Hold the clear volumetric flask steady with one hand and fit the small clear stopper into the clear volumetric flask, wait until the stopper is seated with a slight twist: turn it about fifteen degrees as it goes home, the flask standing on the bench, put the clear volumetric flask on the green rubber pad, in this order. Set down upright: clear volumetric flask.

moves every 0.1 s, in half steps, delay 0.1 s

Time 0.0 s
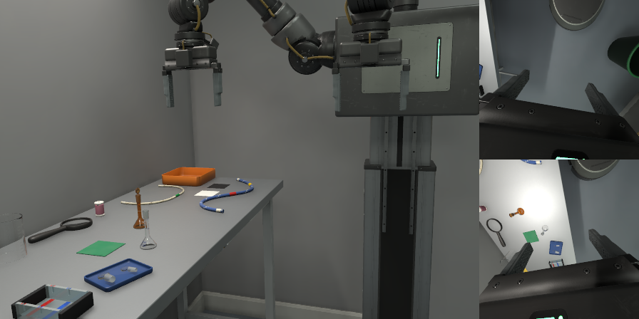C510 R474508490500600500594500466110e488406545 L564511452500600500594500466110e625420453

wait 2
R495496502
R488494507497504501500
R479490512495506502500
R472486518494508504500
R463482522491508505500
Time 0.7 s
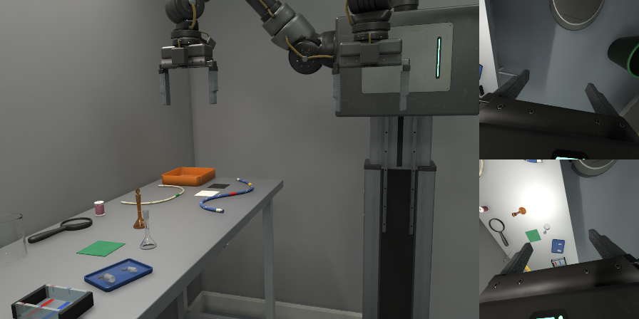C510 R470506491499600498593500463110e488406548 L563511451500600500594500466110e625420453

R458482529489510506500
R453482535489512506500
R449482543489514506500
R446484545489514506500
R445490552488516503500
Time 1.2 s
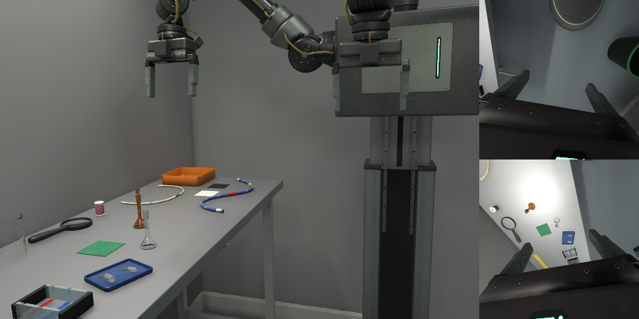C510 R456501502493599487588500452110e485408566 L563511452500600500594500466110e625420453

R445496556486516502500e485534579
R449504558486516502500e484542581
R453512558487514500500e484548576
R456520557487514500500e485554575
R462530553487514499500e483562569
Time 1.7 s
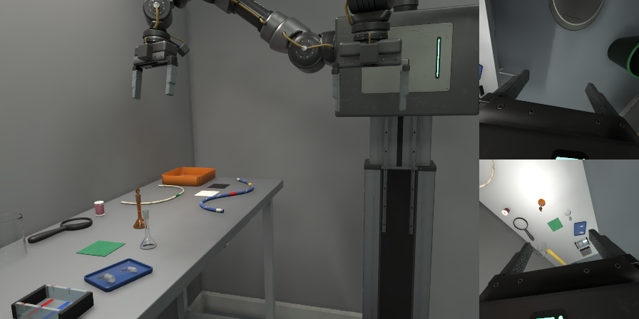C510 R444502515490597476581494442110e482417583 L563511452500600500594500466110e625420453

R470540546490510498500e480570561
R476550537491508496500e479578554
R481558526489506495500e479582545
R489562515492502494500e478584534
R496562503494498495500e475586521
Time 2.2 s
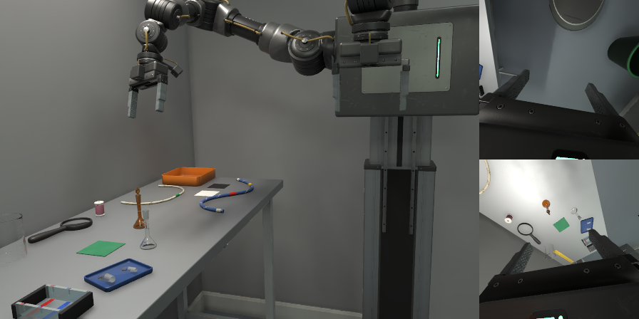C510 R437515525492594466576484437110e477436600 L563511452500600500594500466110e625420453

R502562490494496495500e475584511
R507562477495494496500e473582496
R509558467497490496500e472580485
R513550458497486496500e473570477
R517544450498484499500e474562466
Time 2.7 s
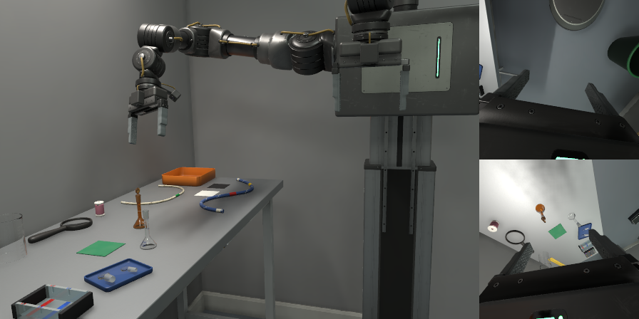C510 R438531520499592461579478443110e470459601 L563511452500600500594500466110e625420453

R517536444499482502500e474554461
R516526441500482504500e475542453
R516518441502482505500e475532449
R514510442501480507500e478524448
R511504443501480507500
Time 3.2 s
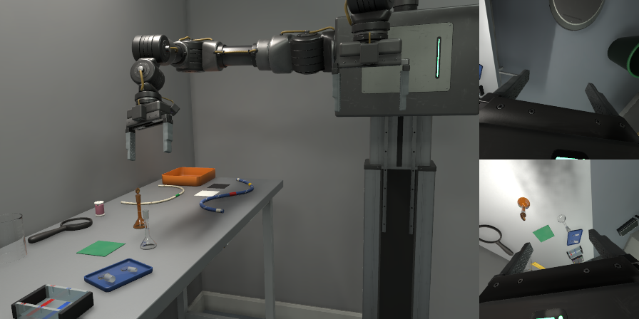C510 R442539505503592462588480457110e463472590 L563511452500600500594500466110e625420453

R508498449502482510500
R507492452504482511500
R505486456503484512500e489496453 Le501500498
R503484460503484512500e493490459
R499480464503486512500e493488464
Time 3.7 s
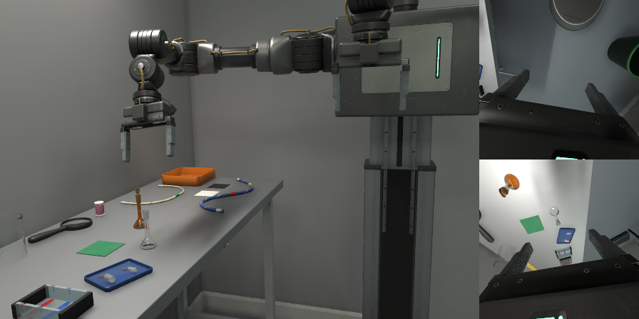C510 R444537491500593464596490473110e459474575 L563511452500600500594500466110e625420453

R501482470504488511500e494490466
R498484475502490510500e498486475
R498486481503492508500
R498486486501494507500
R500490491500496504500
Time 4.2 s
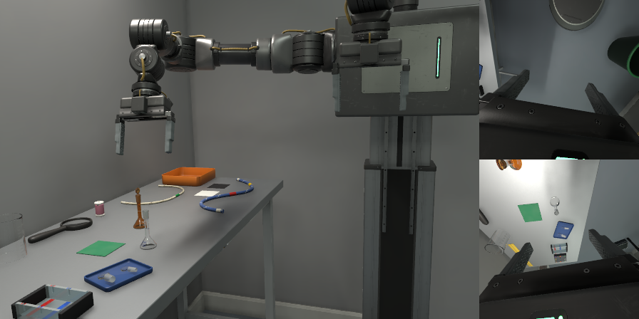C510 R443533485495594466598499482110e458471568 L563511452500600500594500466110e625420453

R501494494501498503500
hold
hold
hold
R500502500 L502502501
R500512500e501510503 L502512501e500512500
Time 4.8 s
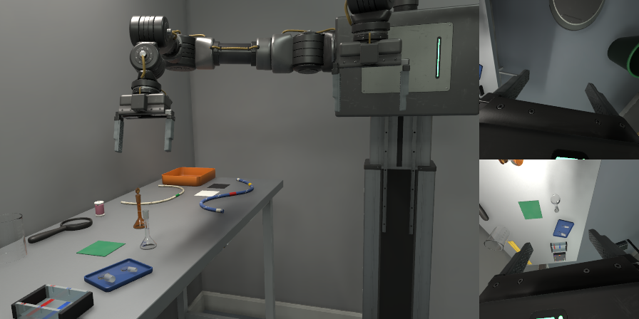C510 R443532484494594467599500483110e458471566 L563511452500600500594500466110e625420453

R502528501e501526503 L500528500e502528501
R500542500e501542503 L500542500e500542500
R500552500e501546503 L500552500e499548497
R500554500e501546503 L500554500e497548496
R500542500e499542502 L501544498e500542500
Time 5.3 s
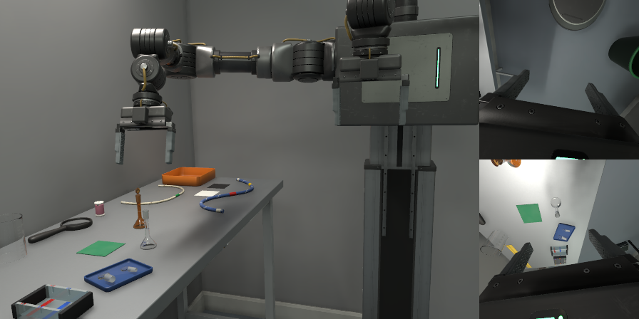C510 R443541485494594467598500483110e458478567 L564520452500600500594500466110e624429453

R500538500e500542500 L503538499e502540501
R502540501e500544500 L502540501e500542500
R503542499e500542500 L500542500e500544500
R500542500e499542502 L500544500e500544500
R500542500e500544500 L500542500e500542500
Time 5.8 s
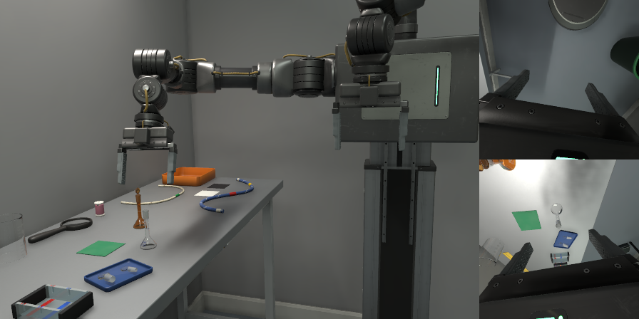C510 R443554484494594467598500483110e458492567 L563533452500600500594500466110e624443453

R500534500e500540500 L500534500e501536503
R500518500e500530500 L502518501e503526504
L502506501e503510504
hold
hold
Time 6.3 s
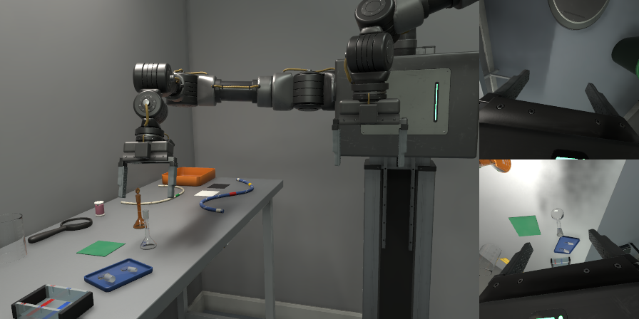C510 R443559485494594466598500483110e458498567 L563539452500600500594500466110e625448453

hold
hold
R502520492500500500460
R500540485500500500460
R499546484500500500460
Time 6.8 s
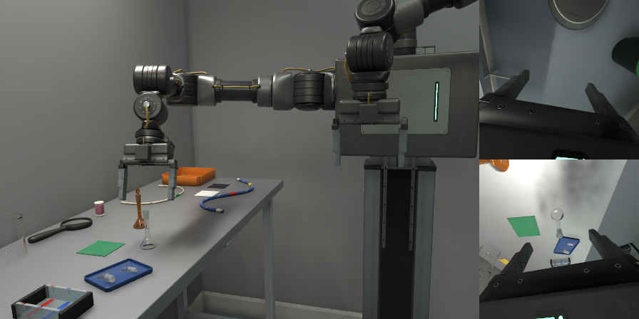C510 R443562483494594467599500483107e458498566 L564539452500600500594500466110e625448453

R498540486500500500460
R499530488499500502460
R500522491499500502465
hold
hold
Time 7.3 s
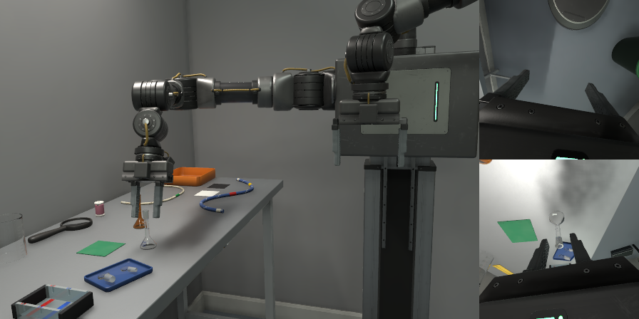C510 R443571480494594467599500483035e458500563 L564539452500600500594500466110e625448453

hold
hold
R500500500
hold
hold
R502500501500500500472
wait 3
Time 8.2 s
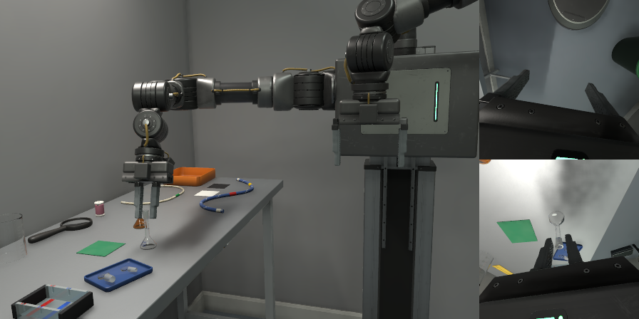C510 R443571480494594466599500483018e458501563 L563539452500600500594500466110e625448453

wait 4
R500496500
R504482500500498500500
R514468502500496500500
R537472511500488500500
R562484518500480500500
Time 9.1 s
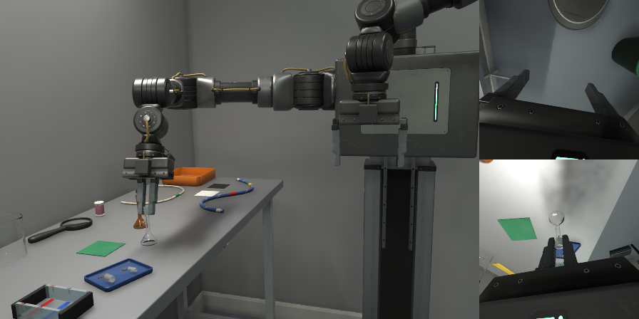C510 R444568481494594466599500484014e458500563 L563539452500600500594500466110e625448453

R584494524500474500500
R595498524501470498500
R598502526501468498500
R598502526501468498500
R586502523499472497500
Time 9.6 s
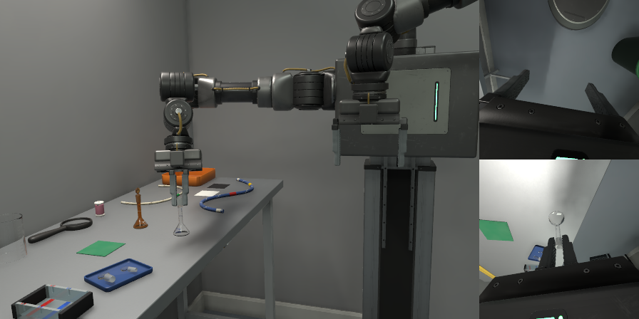C510 R465566486502594466600501507014e458500570 L563539452500600500594500466110e625448453

R570504520501478498500
R549512514501484498500
R532520508501490498500
R515522505500494500500
R505516503
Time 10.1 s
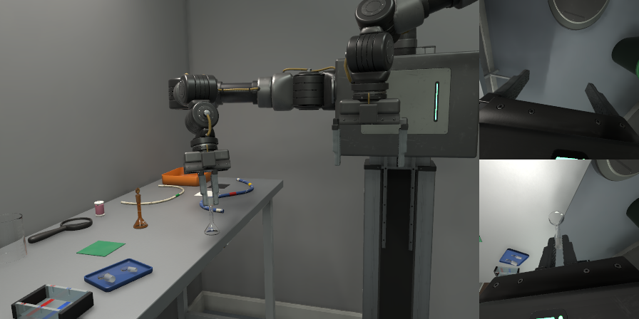C510 R481568491509594467597500525014e459501572 L564539452500600500594500466110e625448453

R502512501
R500510500
hold
R500504500
hold
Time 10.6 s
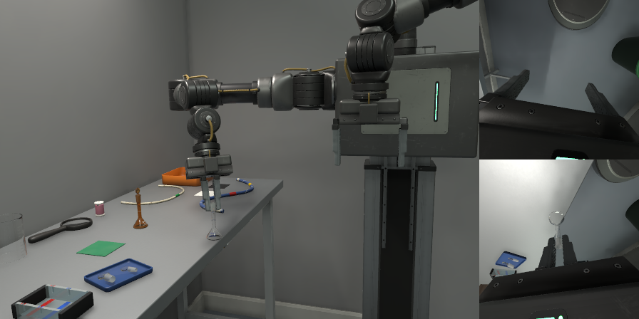C510 R482571491509594467596500526014e459502572 L564539452500600500594500466110e625448453

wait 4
R500504500501500498522
hold
R500504500500500500500
hold
hold
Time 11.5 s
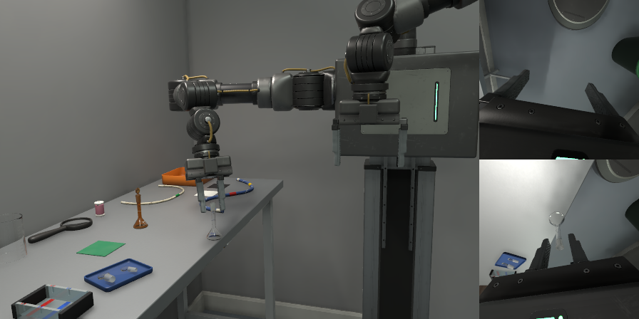C510 R482572491509594467596500526036e459502572 L564539452500600500594500466110e625448453

hold
R501488503
R498468508
R490450502502496501500
R475440486504488502500
R459444465506480505500e496474452
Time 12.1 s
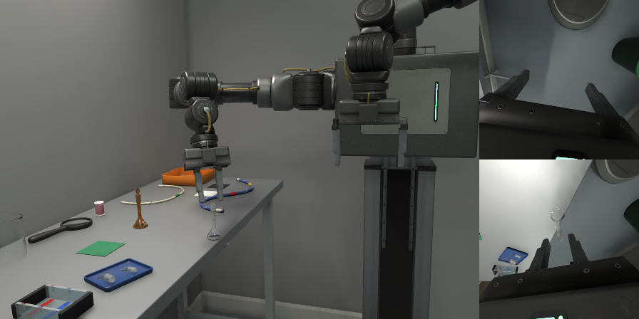C510 R480564492509594468596500528036e459501573 L564539452500600500594500466110e625448453

R445458443510470507500e493464426
R435472427510464507500e498454406
R430486423511464510500e504446396
R429494425511464510500e513436396
R431498426511464510500e524434388
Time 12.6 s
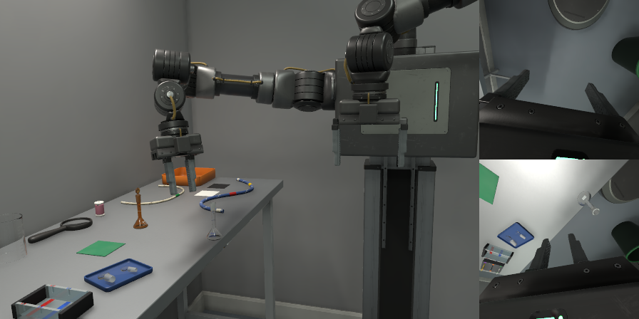C510 R465556476512597479584502555036e458491553 L563539452500600500594500466110e625448453

R428502427510464511500e533446377
R426512426510464511500e542468367
R432532428508466511500e548498364
R439558436507468508500e553528368
R449576448507474508500e552558379
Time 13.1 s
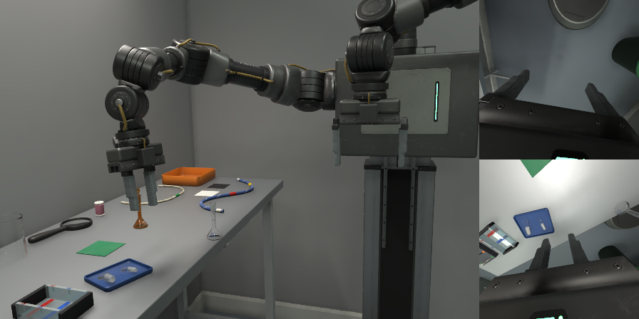C510 R445562455510599492559501580036e471482513 L564539452500600500594500466110e625448453

R461580462506480507500
R471572471504486506500
R479554479502490505500
R488536488501494503500
hold
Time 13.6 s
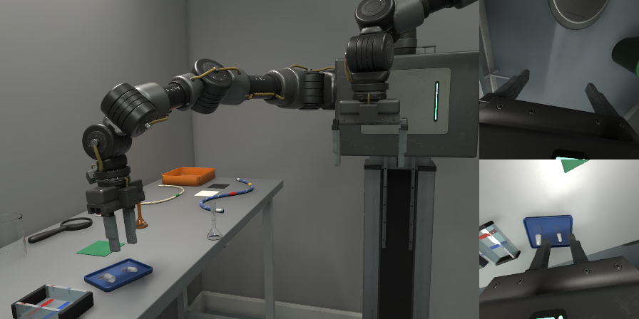C510 R438577448507600497549500587036e481496494 L563539452500600500594500466110e625448453

hold
hold
hold
hold
hold
R500518500500500500493
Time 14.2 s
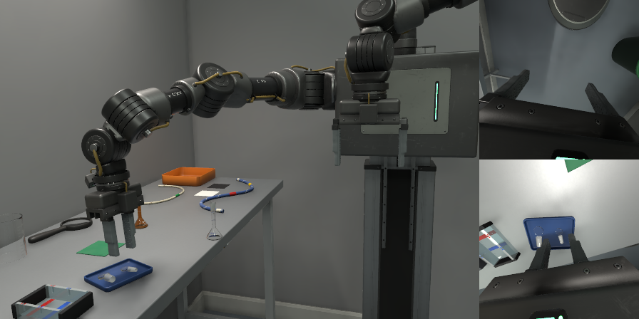C510 R438578448506600496549500587036e482499493 L564539452500600500594500466110e625448453

R500536500
R500540500
R500534500
R500524500
R503516499
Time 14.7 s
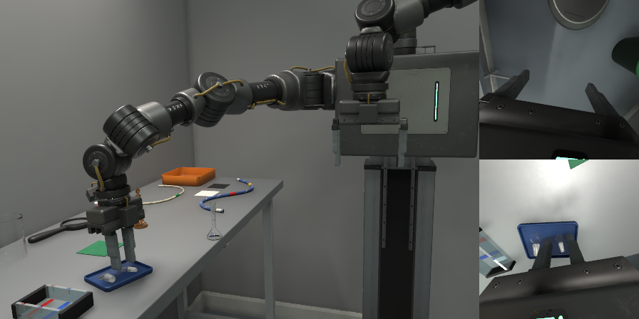C510 R438586448507600497549500587029e483504492 L563539452500600500594500466110e625448453

R502510501
R500508500
hold
hold
hold
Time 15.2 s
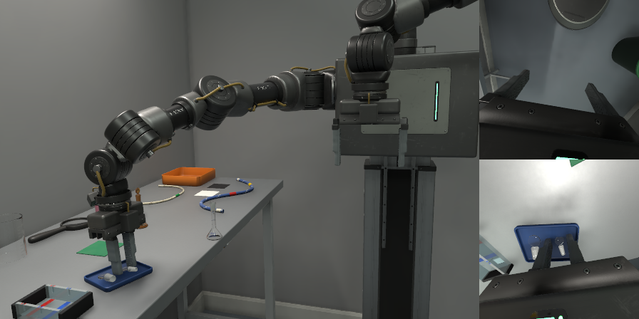C510 R438588448506600496549500587029e483506492 L564539452500600500594500466110e625448453

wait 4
R500500500
hold
hold
hold
R501500498500498500480 L500500500500500500460
L500500500500500500460
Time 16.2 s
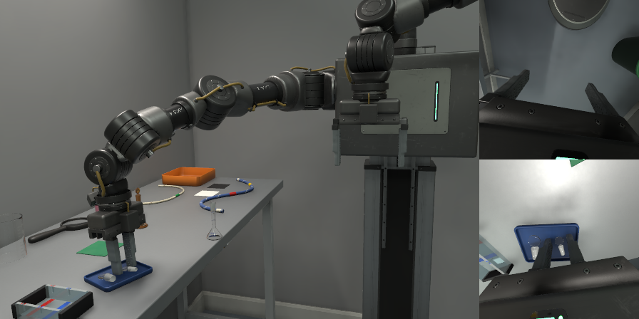C510 R438588448506600496549500587029e483506492 L564539452500600500594500466110e625448453

L500500500500500500460
L500500500500500500460
R501500503 L500500500500500500460
L502500501500500500460
L502500501500500500472
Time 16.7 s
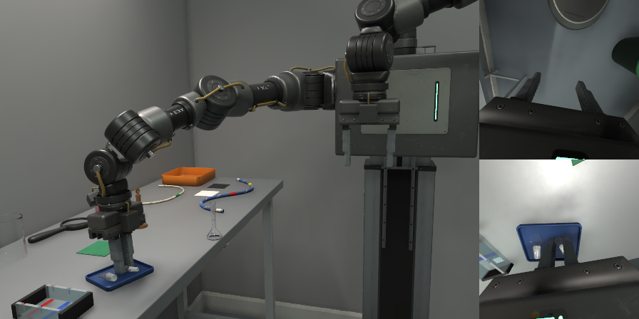C510 R438588448506600497548500588015e483506492 L563539452500600500594500466062e625448453

hold
hold
hold
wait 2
R500488500
R500468500499500502500
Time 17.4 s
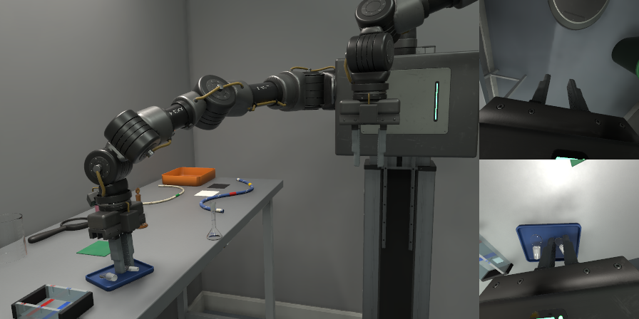C510 R438588448507600497548500588015e483505492 L564539452500600500594500466034e625448453

R504462506497498505500
R509464513493490510500
R512470517486480516500 L496498505502498501500
R514474518482476520500e430454622 L487498509507494503500
R516482518479476521500 L477498516513488506500
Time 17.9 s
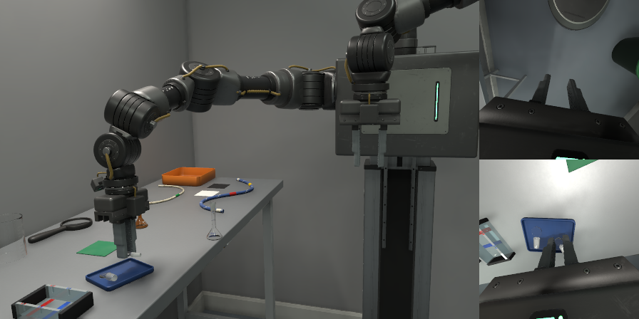C510 R440579450498599490539511591015e469493513 L563539452500600501594501467034e625449453

R520486518481476522500 L472498518518484508500
R518486517481474522500 L466498521521480512500
R518486517482474520500 L460498525525478514500
R519486520480476519500 L456496528527476513500
R519486520479476521500 L453496529527476513500
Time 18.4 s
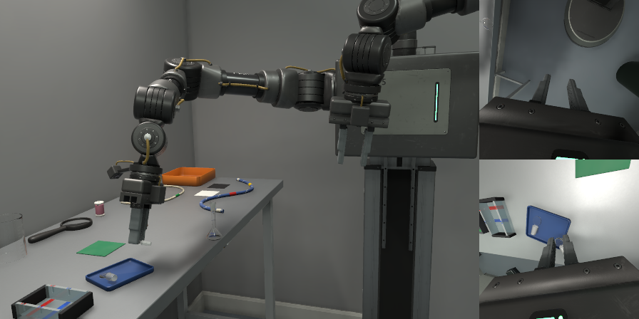C510 R444576455484595472516531594015e461491532 L555538457490598516598513483034e625454448

R519486520481476522500 L453496529526476515500
R519486520481476522500 L454496527526476515500
R519486520482476520500 L458496524527476513500
R519486520481474522500 L455496525527476513500
R520484518481476522500 L454494527526476515500
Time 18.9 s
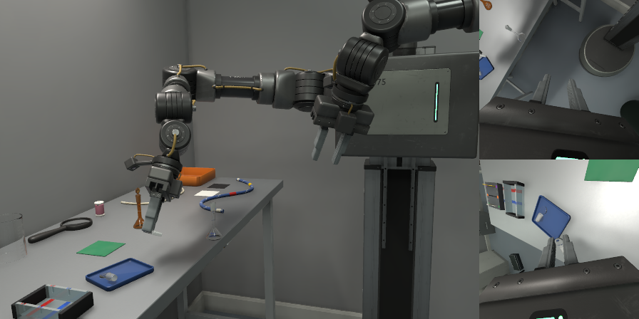C510 R449571460474582449485549586015e458496556 L542537465471588538596526512034e626469438

R519484520481476522500 L454494527526476515500
R521484521481474522500 L455494525526476515500
R522484519481476522500 L456492524526476515500
R522484519479476521500 L455492525526476515500
R522484519479474521500 L456492524526476515500
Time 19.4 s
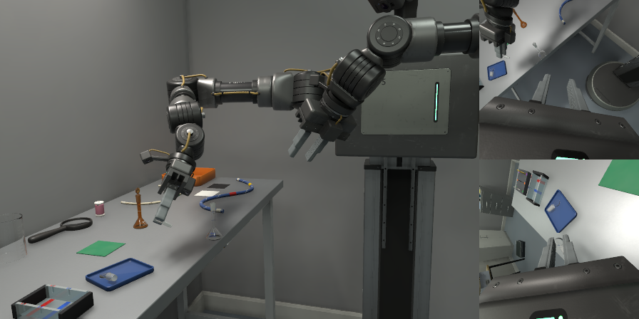C510 R454567465472567432459556572015e459501572 L530536471454575548588531537034e627480434

R522482519481474522500 L456494524527476513500
R523482522481476522500 L454494523527476513500
R523484522479476521500 L454492523525476514500
R523482522479474521500 L457492522525476514500
R523482522481474522500e514500537 L457492522526476515500
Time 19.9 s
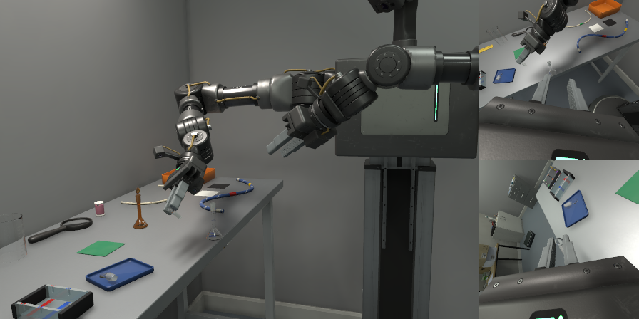C510 R460563471477549416434556550015e463507588 L518534477435556551573528562034e626496431

R526482521481476522500e511492529 L455492521526476515500
R526484521481476522500 L456492519526476515500
R526484521480476524500 L458492520527476513500
R525484523479476521500 L458492520527476513500
R527484523479474521500e506496511 L456494519526476515500
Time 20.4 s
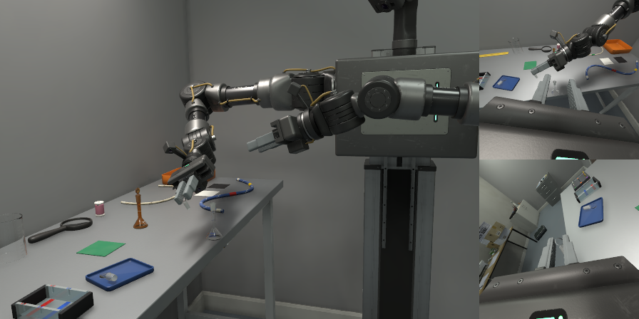C510 R466559476490529405415547524015e466506597 L506532483418535546554518582034e623512434

R527482523481474522500e503490504 L458492518525476514500
R527484523481476522500e501490503 L462492515523478513500
R527484523481476522500e501494503 L467494513521480512500
R527484523481476522500 L473498510516484508500
R527484523481476522500 L483496508511490505500
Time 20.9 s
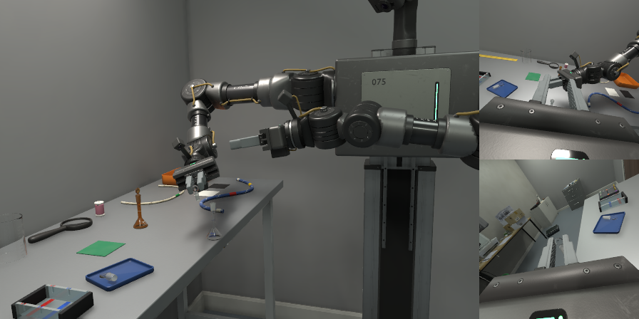C510 R473554483508512401405530496015e467505599 L495530487407516534535504594034e618528441

R526484525481474522500
R527486523482476520500e494494495
R525488523483478517500
R520492518487482514500
R514496513490488511500
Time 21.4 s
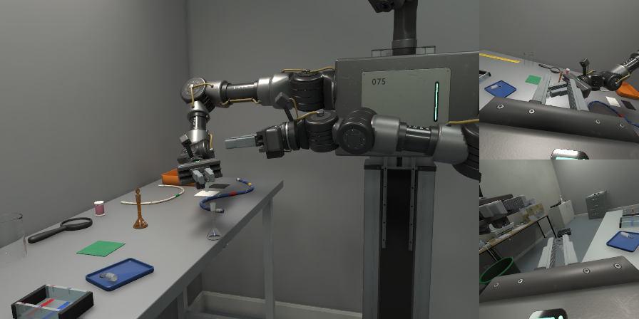C510 R480550490530498405405507470015e467503599 L493530488405512530530500595034e617531443

R509500509494492508500
R505502503496496503500
hold
hold
hold
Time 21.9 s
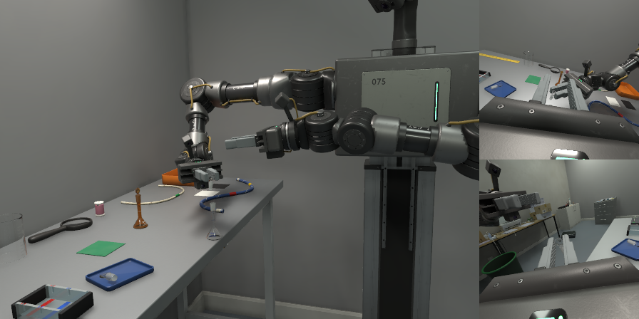C510 R482550491535495406406502465015e467504598 L493530488405512530530500595034e617531443

R500498500 L502500501
L502504501
Re505506509 L500510500e499514502
L500514500e499518502
Re508512517 L500516500e500520500
Re510514520 L500520500e500520500
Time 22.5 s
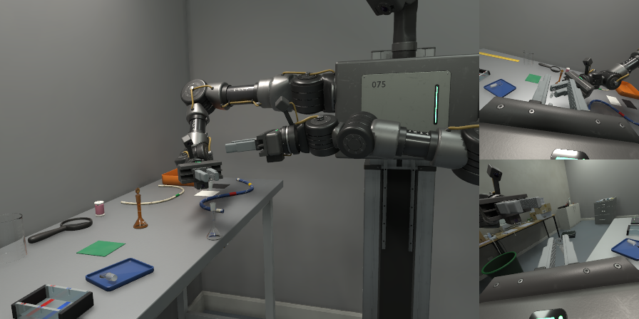C510 R482550491535495406406502465015e468505600 L493533488405512530530500595034e617534444

Re512518521 L502526501e500526500
Re512520521 L502528501e500530500
R500498500e512522521 L500532500e500534500
Re514526522 L500536500e500536500
Re514526522 L500538500e500538500
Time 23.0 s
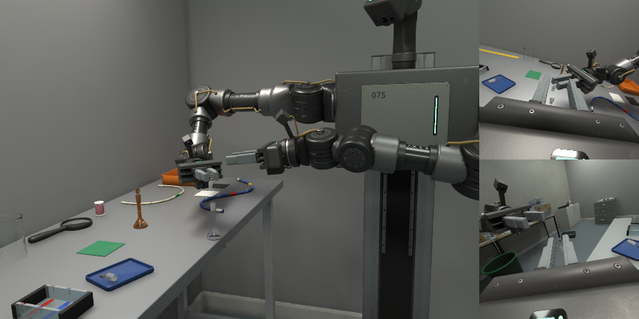C510 R482550491534495406406502465015e470510604 L493540488405512530530500595034e617541444

Re514528522 L501540498e501540498
Re514532522 L501542498e501542498
Re514534522 L500544500e500544500
Re513532519 L502544501e500544500
Re514534518 L502546501e500546500
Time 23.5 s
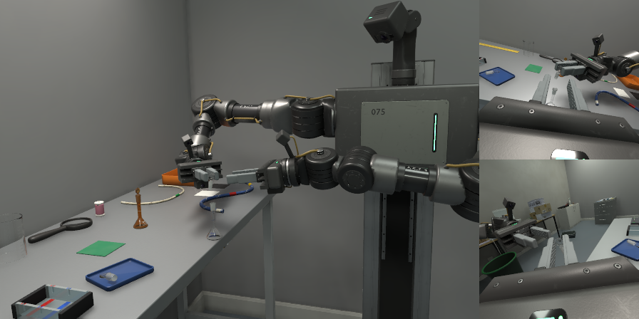C510 R482550491535495406406502465015e474520611 L493552488405512530530500595034e617554444

Re514536518 L500546500e500546500
Re512538517 L500544500e500546500
Re513538515 L500542500e500544500
R502500501e511538514 L502542501e500544500
Re510536511 L500538500e500540500
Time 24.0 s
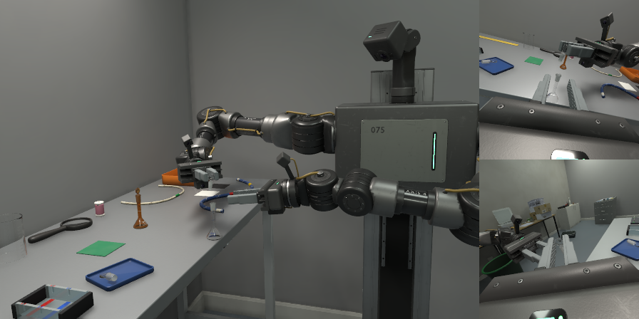C510 R482550491535496406406502465015e478530615 L493565488405512530530500595034e617566444

Re508536511 L500538500e500538500
Re507534508 L500536500e501536498
R500500500e506528507 L502530501e501532498
Re505526504 L503528499e501530498
Re505522504 L501522498e500524500
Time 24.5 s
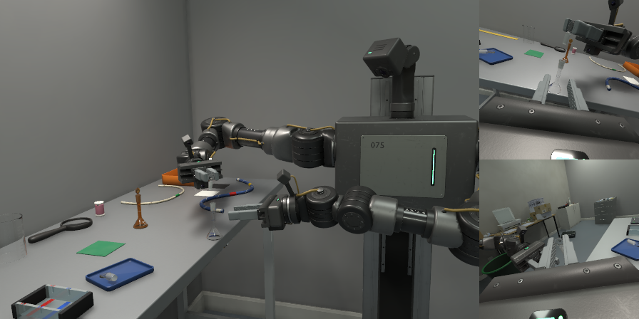C510 R482550491535495406406502465015e479537617 L493573488405512530530500595034e617574444

Re503518504 L500520500e500520500
L499516502e499516502
L502512501
hold
hold
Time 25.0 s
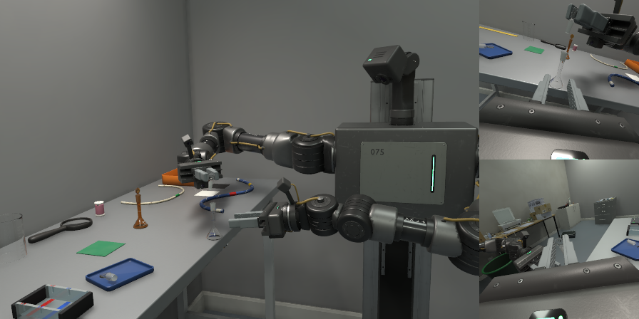C510 R482550491535495406406502465015e480541618 L493577488405512530530500595034e617579444

L500502500
R500502500
hold
hold
R502512501 L484502506
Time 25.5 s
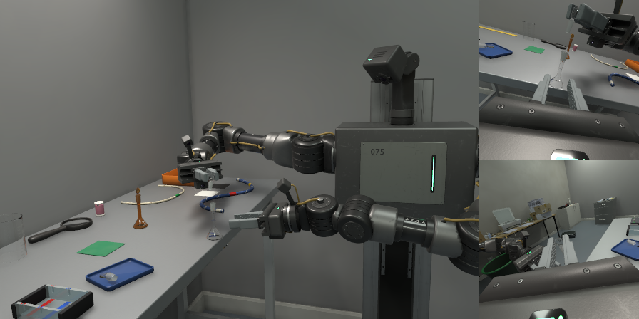C510 R482550491535495406406502465015e480541618 L493577488405512530530500595034e617579444

R502524501 L467504513
R499528502 L457506517
R499522502 L457506515
R500514500 L465504513
R500510500 L474502508
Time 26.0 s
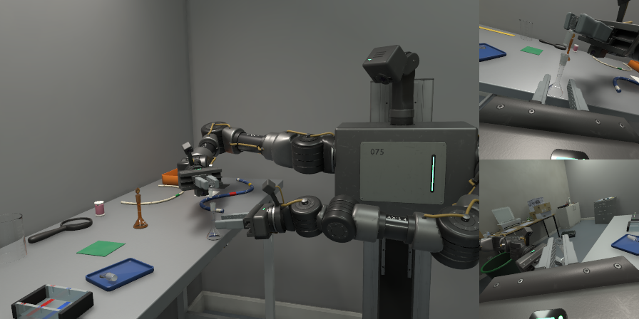C510 R482555492535495406406502465015e479541617 L484579492406512530531500595034e610578449

L482502505
L487502505
L493500501
hold
hold
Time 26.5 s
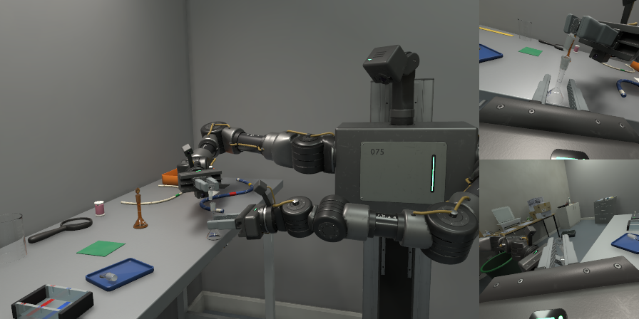C510 R482556492535495406406502465015e479541617 L480579493405512530530500595034e606576453

hold
hold
hold
hold
L500500500500500500466
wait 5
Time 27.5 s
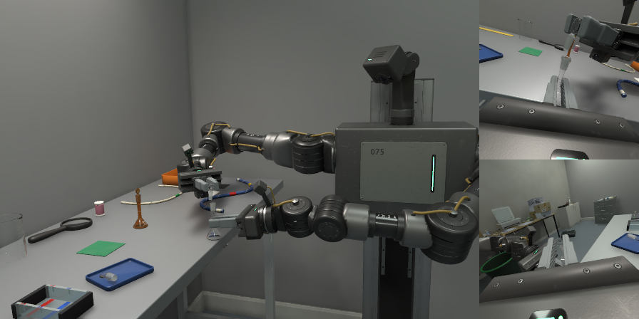C510 R482556492535495406406502465015e479541617 L480579493405512530530500595009e606576453

hold
hold
L502500501
hold
L500502500
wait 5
R503500499503500495500
R503502499507500490500
R500502500509500486500
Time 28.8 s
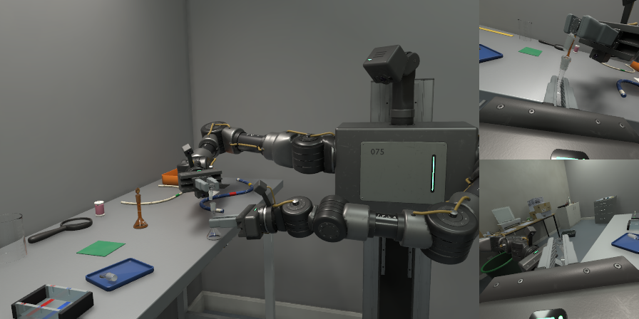C510 R482556492535495406406503465015e479541617 L480579493405512530530500595009e606577453

R500502500509500486500e503504504
R501502498507500490500
R503500499506500492500
R502500501503500493500
R500500500503500495500
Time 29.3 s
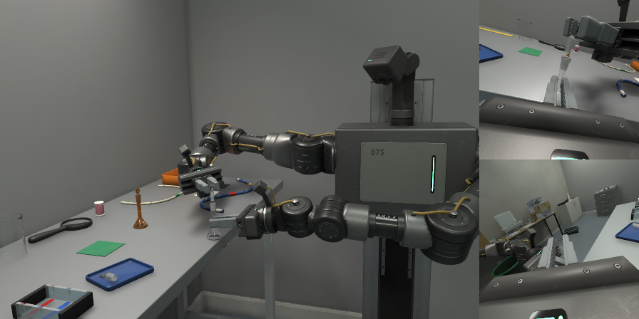C510 R482557491534498406407515466015e479541617 L480579493405512530530500595009e606577453

hold
hold
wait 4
R500502500
R500506500
R500506500
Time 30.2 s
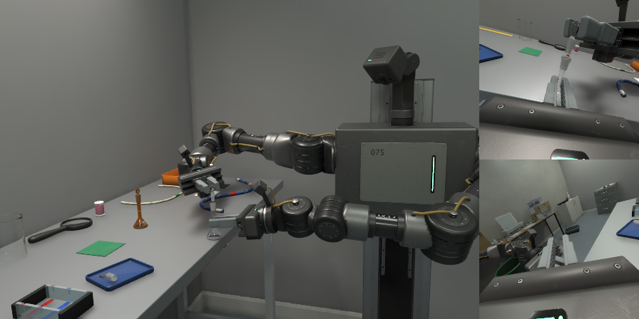C510 R482557492534499406408518466015e479541617 L480579493405512530530500595009e606577453

R500506500
R500510500
R500514500
R500516500
R500516500
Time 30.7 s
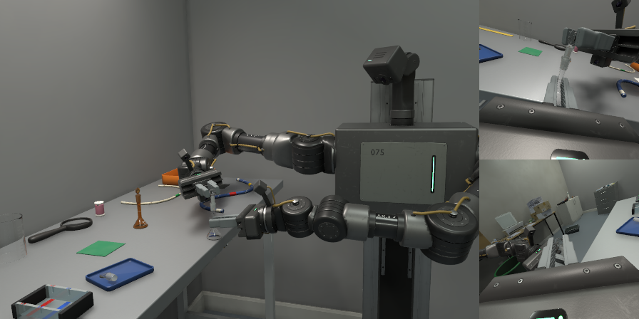C510 R482561492534499406408518466015e479542616 L480579493405512530530500595009e606577453

R500512500
R500508500
hold
hold
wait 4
R500502500501504498500
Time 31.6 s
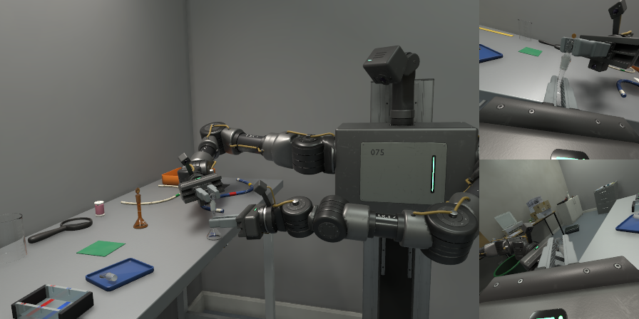C510 R482562492534499406408518466015e478542616 L480579493405512530530500595009e606577453

R500502500501506498500
R502502501500512500500
R500502500500516500500
R500502500500520500500
R500500500500520500500
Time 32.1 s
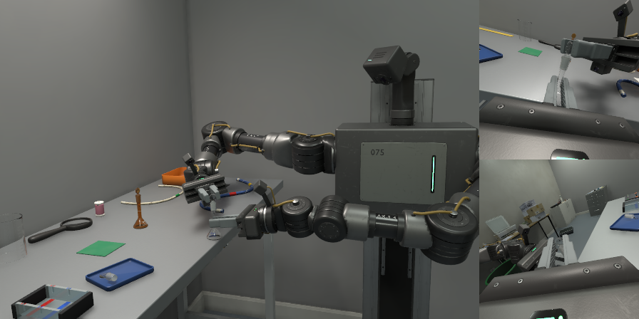C510 R482563492524499403405519476015e480541618 L480579493405512530530500595009e606577453

R500500500500520500500
R500500500500518500500
R500500500500514500500
R500502500500510500500
hold
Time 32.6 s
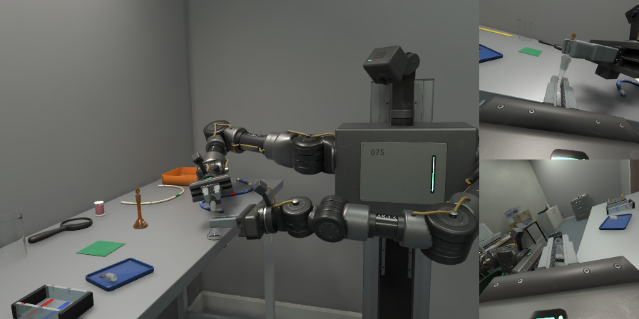C510 R482563492507498400402518493015e482541620 L480579493405512530530500595009e606577453

R500504500500502500500
R500506500
R500508500
hold
R500506500503500499500
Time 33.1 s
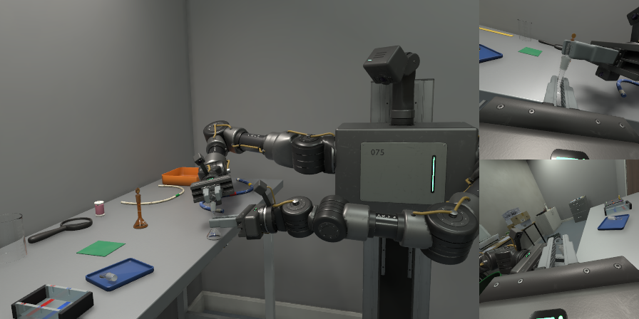C510 R482563492506497400402518493015e482542620 L480579493405512530530500595009e606577453

hold
hold
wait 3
R500502500
R500500500
hold
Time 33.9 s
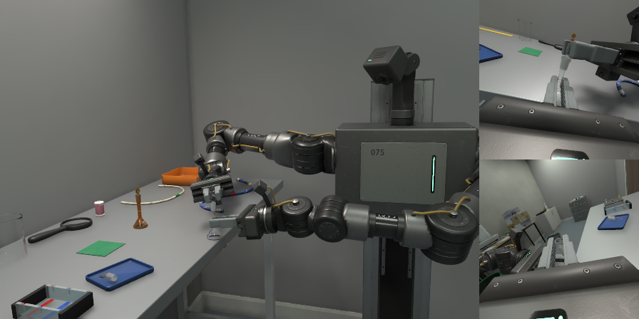C510 R482563492506498400402518494015e482541620 L480579493405512530531500595009e606577453

hold
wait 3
R500498500500500500514
R500498500500500500513
hold
hold
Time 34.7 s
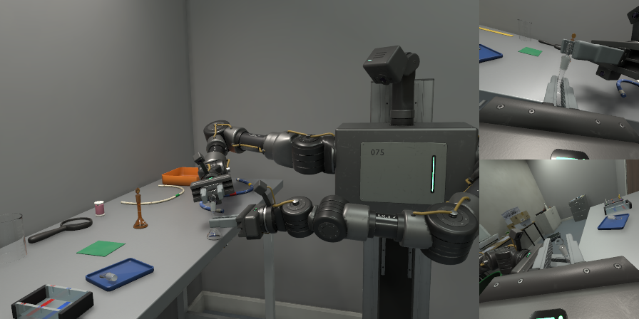C510 R482563492506499400402519494028e482541620 L480579493405512530530500595009e606577453

R501502498504500502500
R501504498510500502500
R501508498518498504500
R502510496523498507500
R502510496529498509500
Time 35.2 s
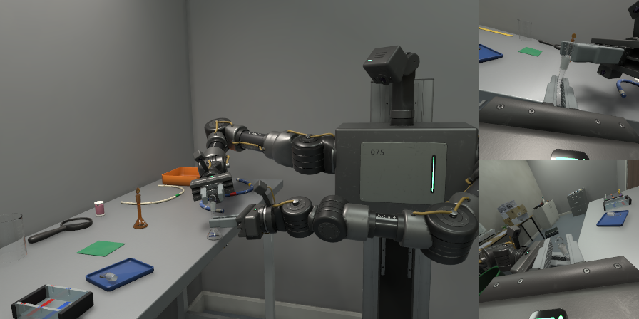C510 R482564491507508401402517494028e482539620 L480579493405512530530500595009e606577453

R502512496533498509500e501472494
R500512496535496510500
R500512496537496511500
R501514498537498511500
R501514498537498511500
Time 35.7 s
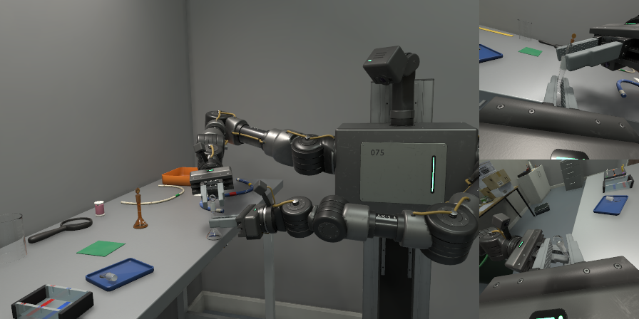C510 R482567490508538408401509496028e482531617 L480579493405512530530500595009e606577453

R501512498535496510500
R500510500533496509500
R500508500530498507500
R500506500523498507500
R500506500517498506500
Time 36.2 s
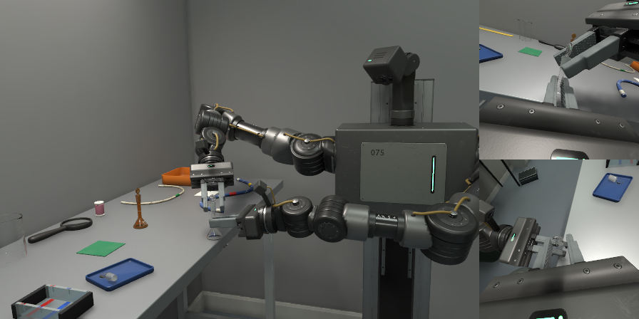C510 R482570490505566425400502494028e475524605 L480579493405512530530500595009e606577453

R500504500514500504500
R500502500510500502500
hold
hold
hold
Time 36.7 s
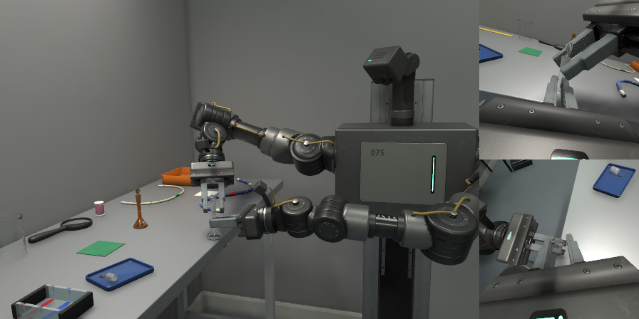C510 R482571490504571429400500494028e473523601 L480579493405512530530500595009e606577453

R500500500500500500479 L500502500500500500531
hold
hold
hold
hold
L502498501
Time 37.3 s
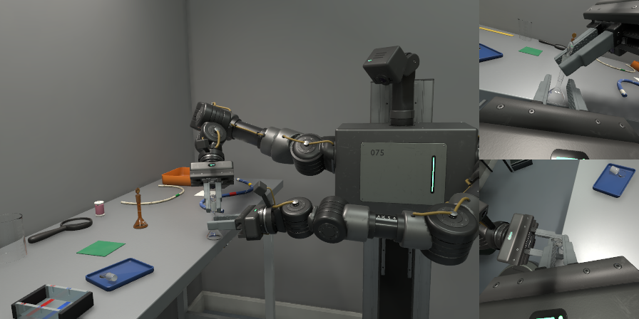C510 R482571490504571429400500494014e473523601 L480579493405512530530500595038e606577453

L510498498
L523496493
R498490499 L537494486
R495472497500502500500 L548490483
R477468493500510500500 L555478482
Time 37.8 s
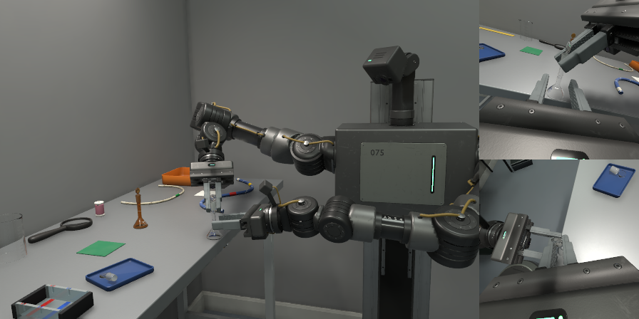C510 R482570490504571429400500494014e473523601 L484579492405512530530500595040e609578450

R451478491500520500500 L557462482
R428490488500528500500 L554456483
R414496486499534502500 L547458484
R407500485499536502500 L532470488
R407500485499536502500 L515484496
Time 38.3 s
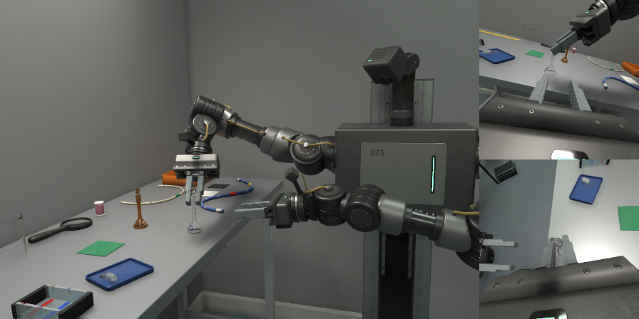C510 R467565488491571430401500514014e472520598 L499570487405512530530500595040e620575439

R407500485500536500500
R407500485500538500500
R405500486499538502500
R407498487499536502500
R408498488499536502500 L500500500
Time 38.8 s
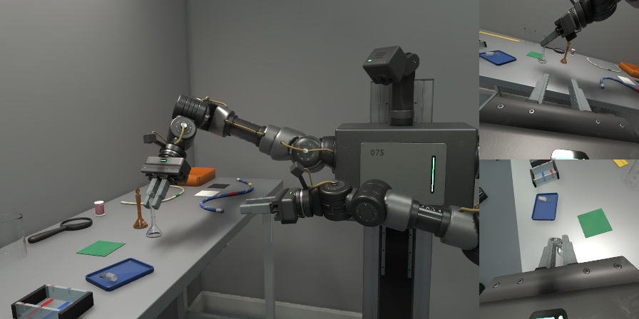C510 R443566484468571437411500545014e469517589 L500568487405512530530500595040e621574438

R407498487499538502500
R414500486499536502500
R424500489500530500500
R442504493500524500500
R460512495499516502500
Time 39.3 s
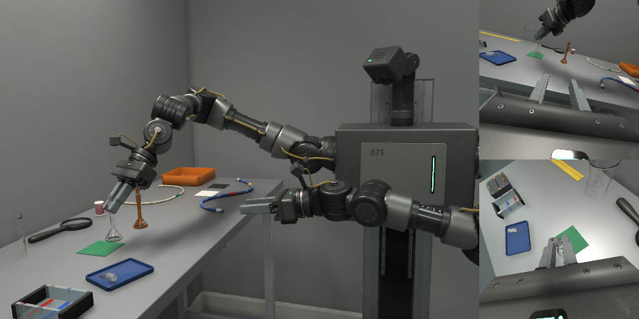C510 R419566481450571450429500571014e468509575 L500568486405512530530500595040e621574438

R477518498499510502500
R489518499
R497516501
R500512500
hold
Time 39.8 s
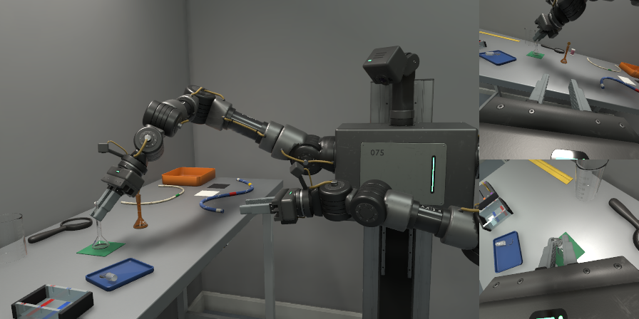C510 R413570480446571454435500576014e467509570 L500568486405512530530500595040e621574438

R503504499
hold
hold
R500504500
R500504500501500498531
hold
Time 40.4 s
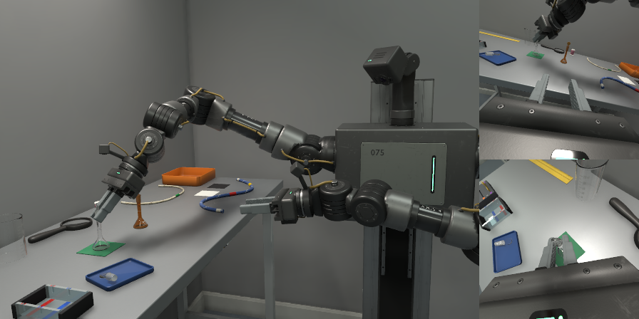C510 R413571480446570454435500576014e467510570 L500568487405512530530500595040e621574438

hold
hold
hold
hold
R505492504
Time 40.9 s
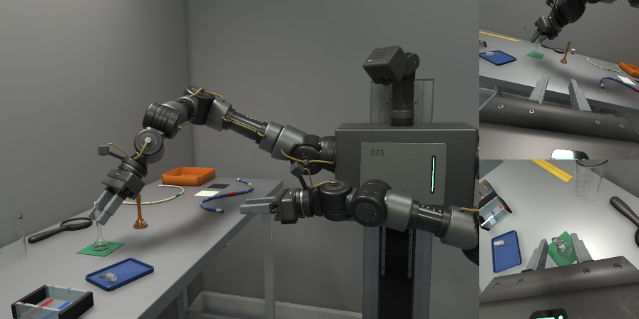C510 R413571480446571454436500576045e467510570 L500568486405512530530500595040e621574438

R515480511
R523462517
R529448522
R530436525
R530426525
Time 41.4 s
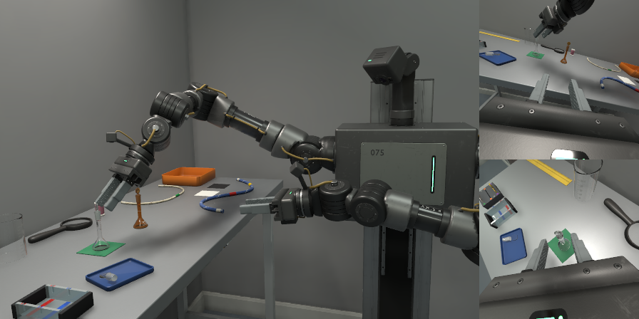C510 R418562484446571454435500576045e469507574 L500568487405512530530500595040e621574438

R527422523
R524428520
R517450515
R508478506
hold
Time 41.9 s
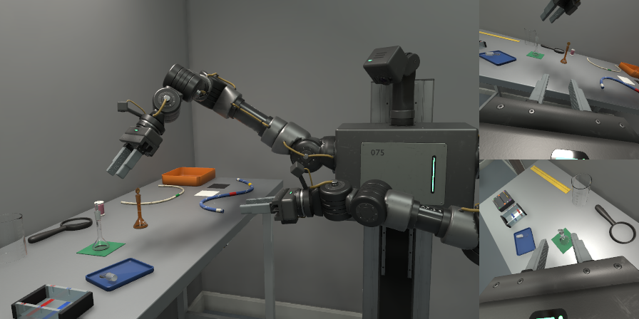C510 R424546489446571454435500576045e476498580 L500568487405512530530500595040e621574438

hold
hold
R502498501
hold
hold
hold
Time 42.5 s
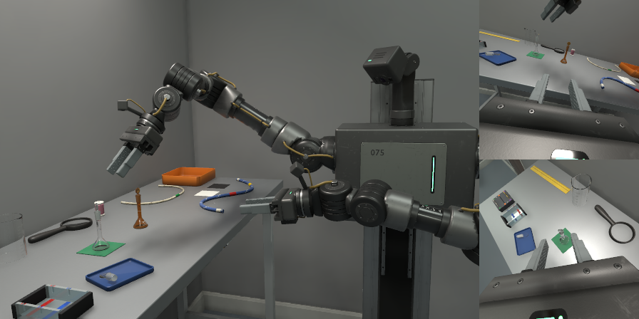C510 R424546489446571454435500576045e476498580 L500568487405512530530500595040e621574438

hold
hold
hold
hold
hold
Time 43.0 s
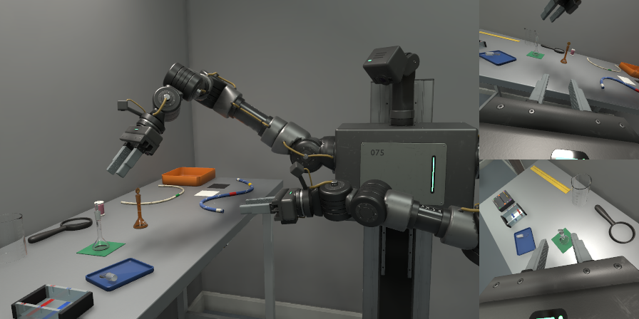C510 R424546489446571454435500576045e476498580 L500568486405512530530500595040e621574438

done
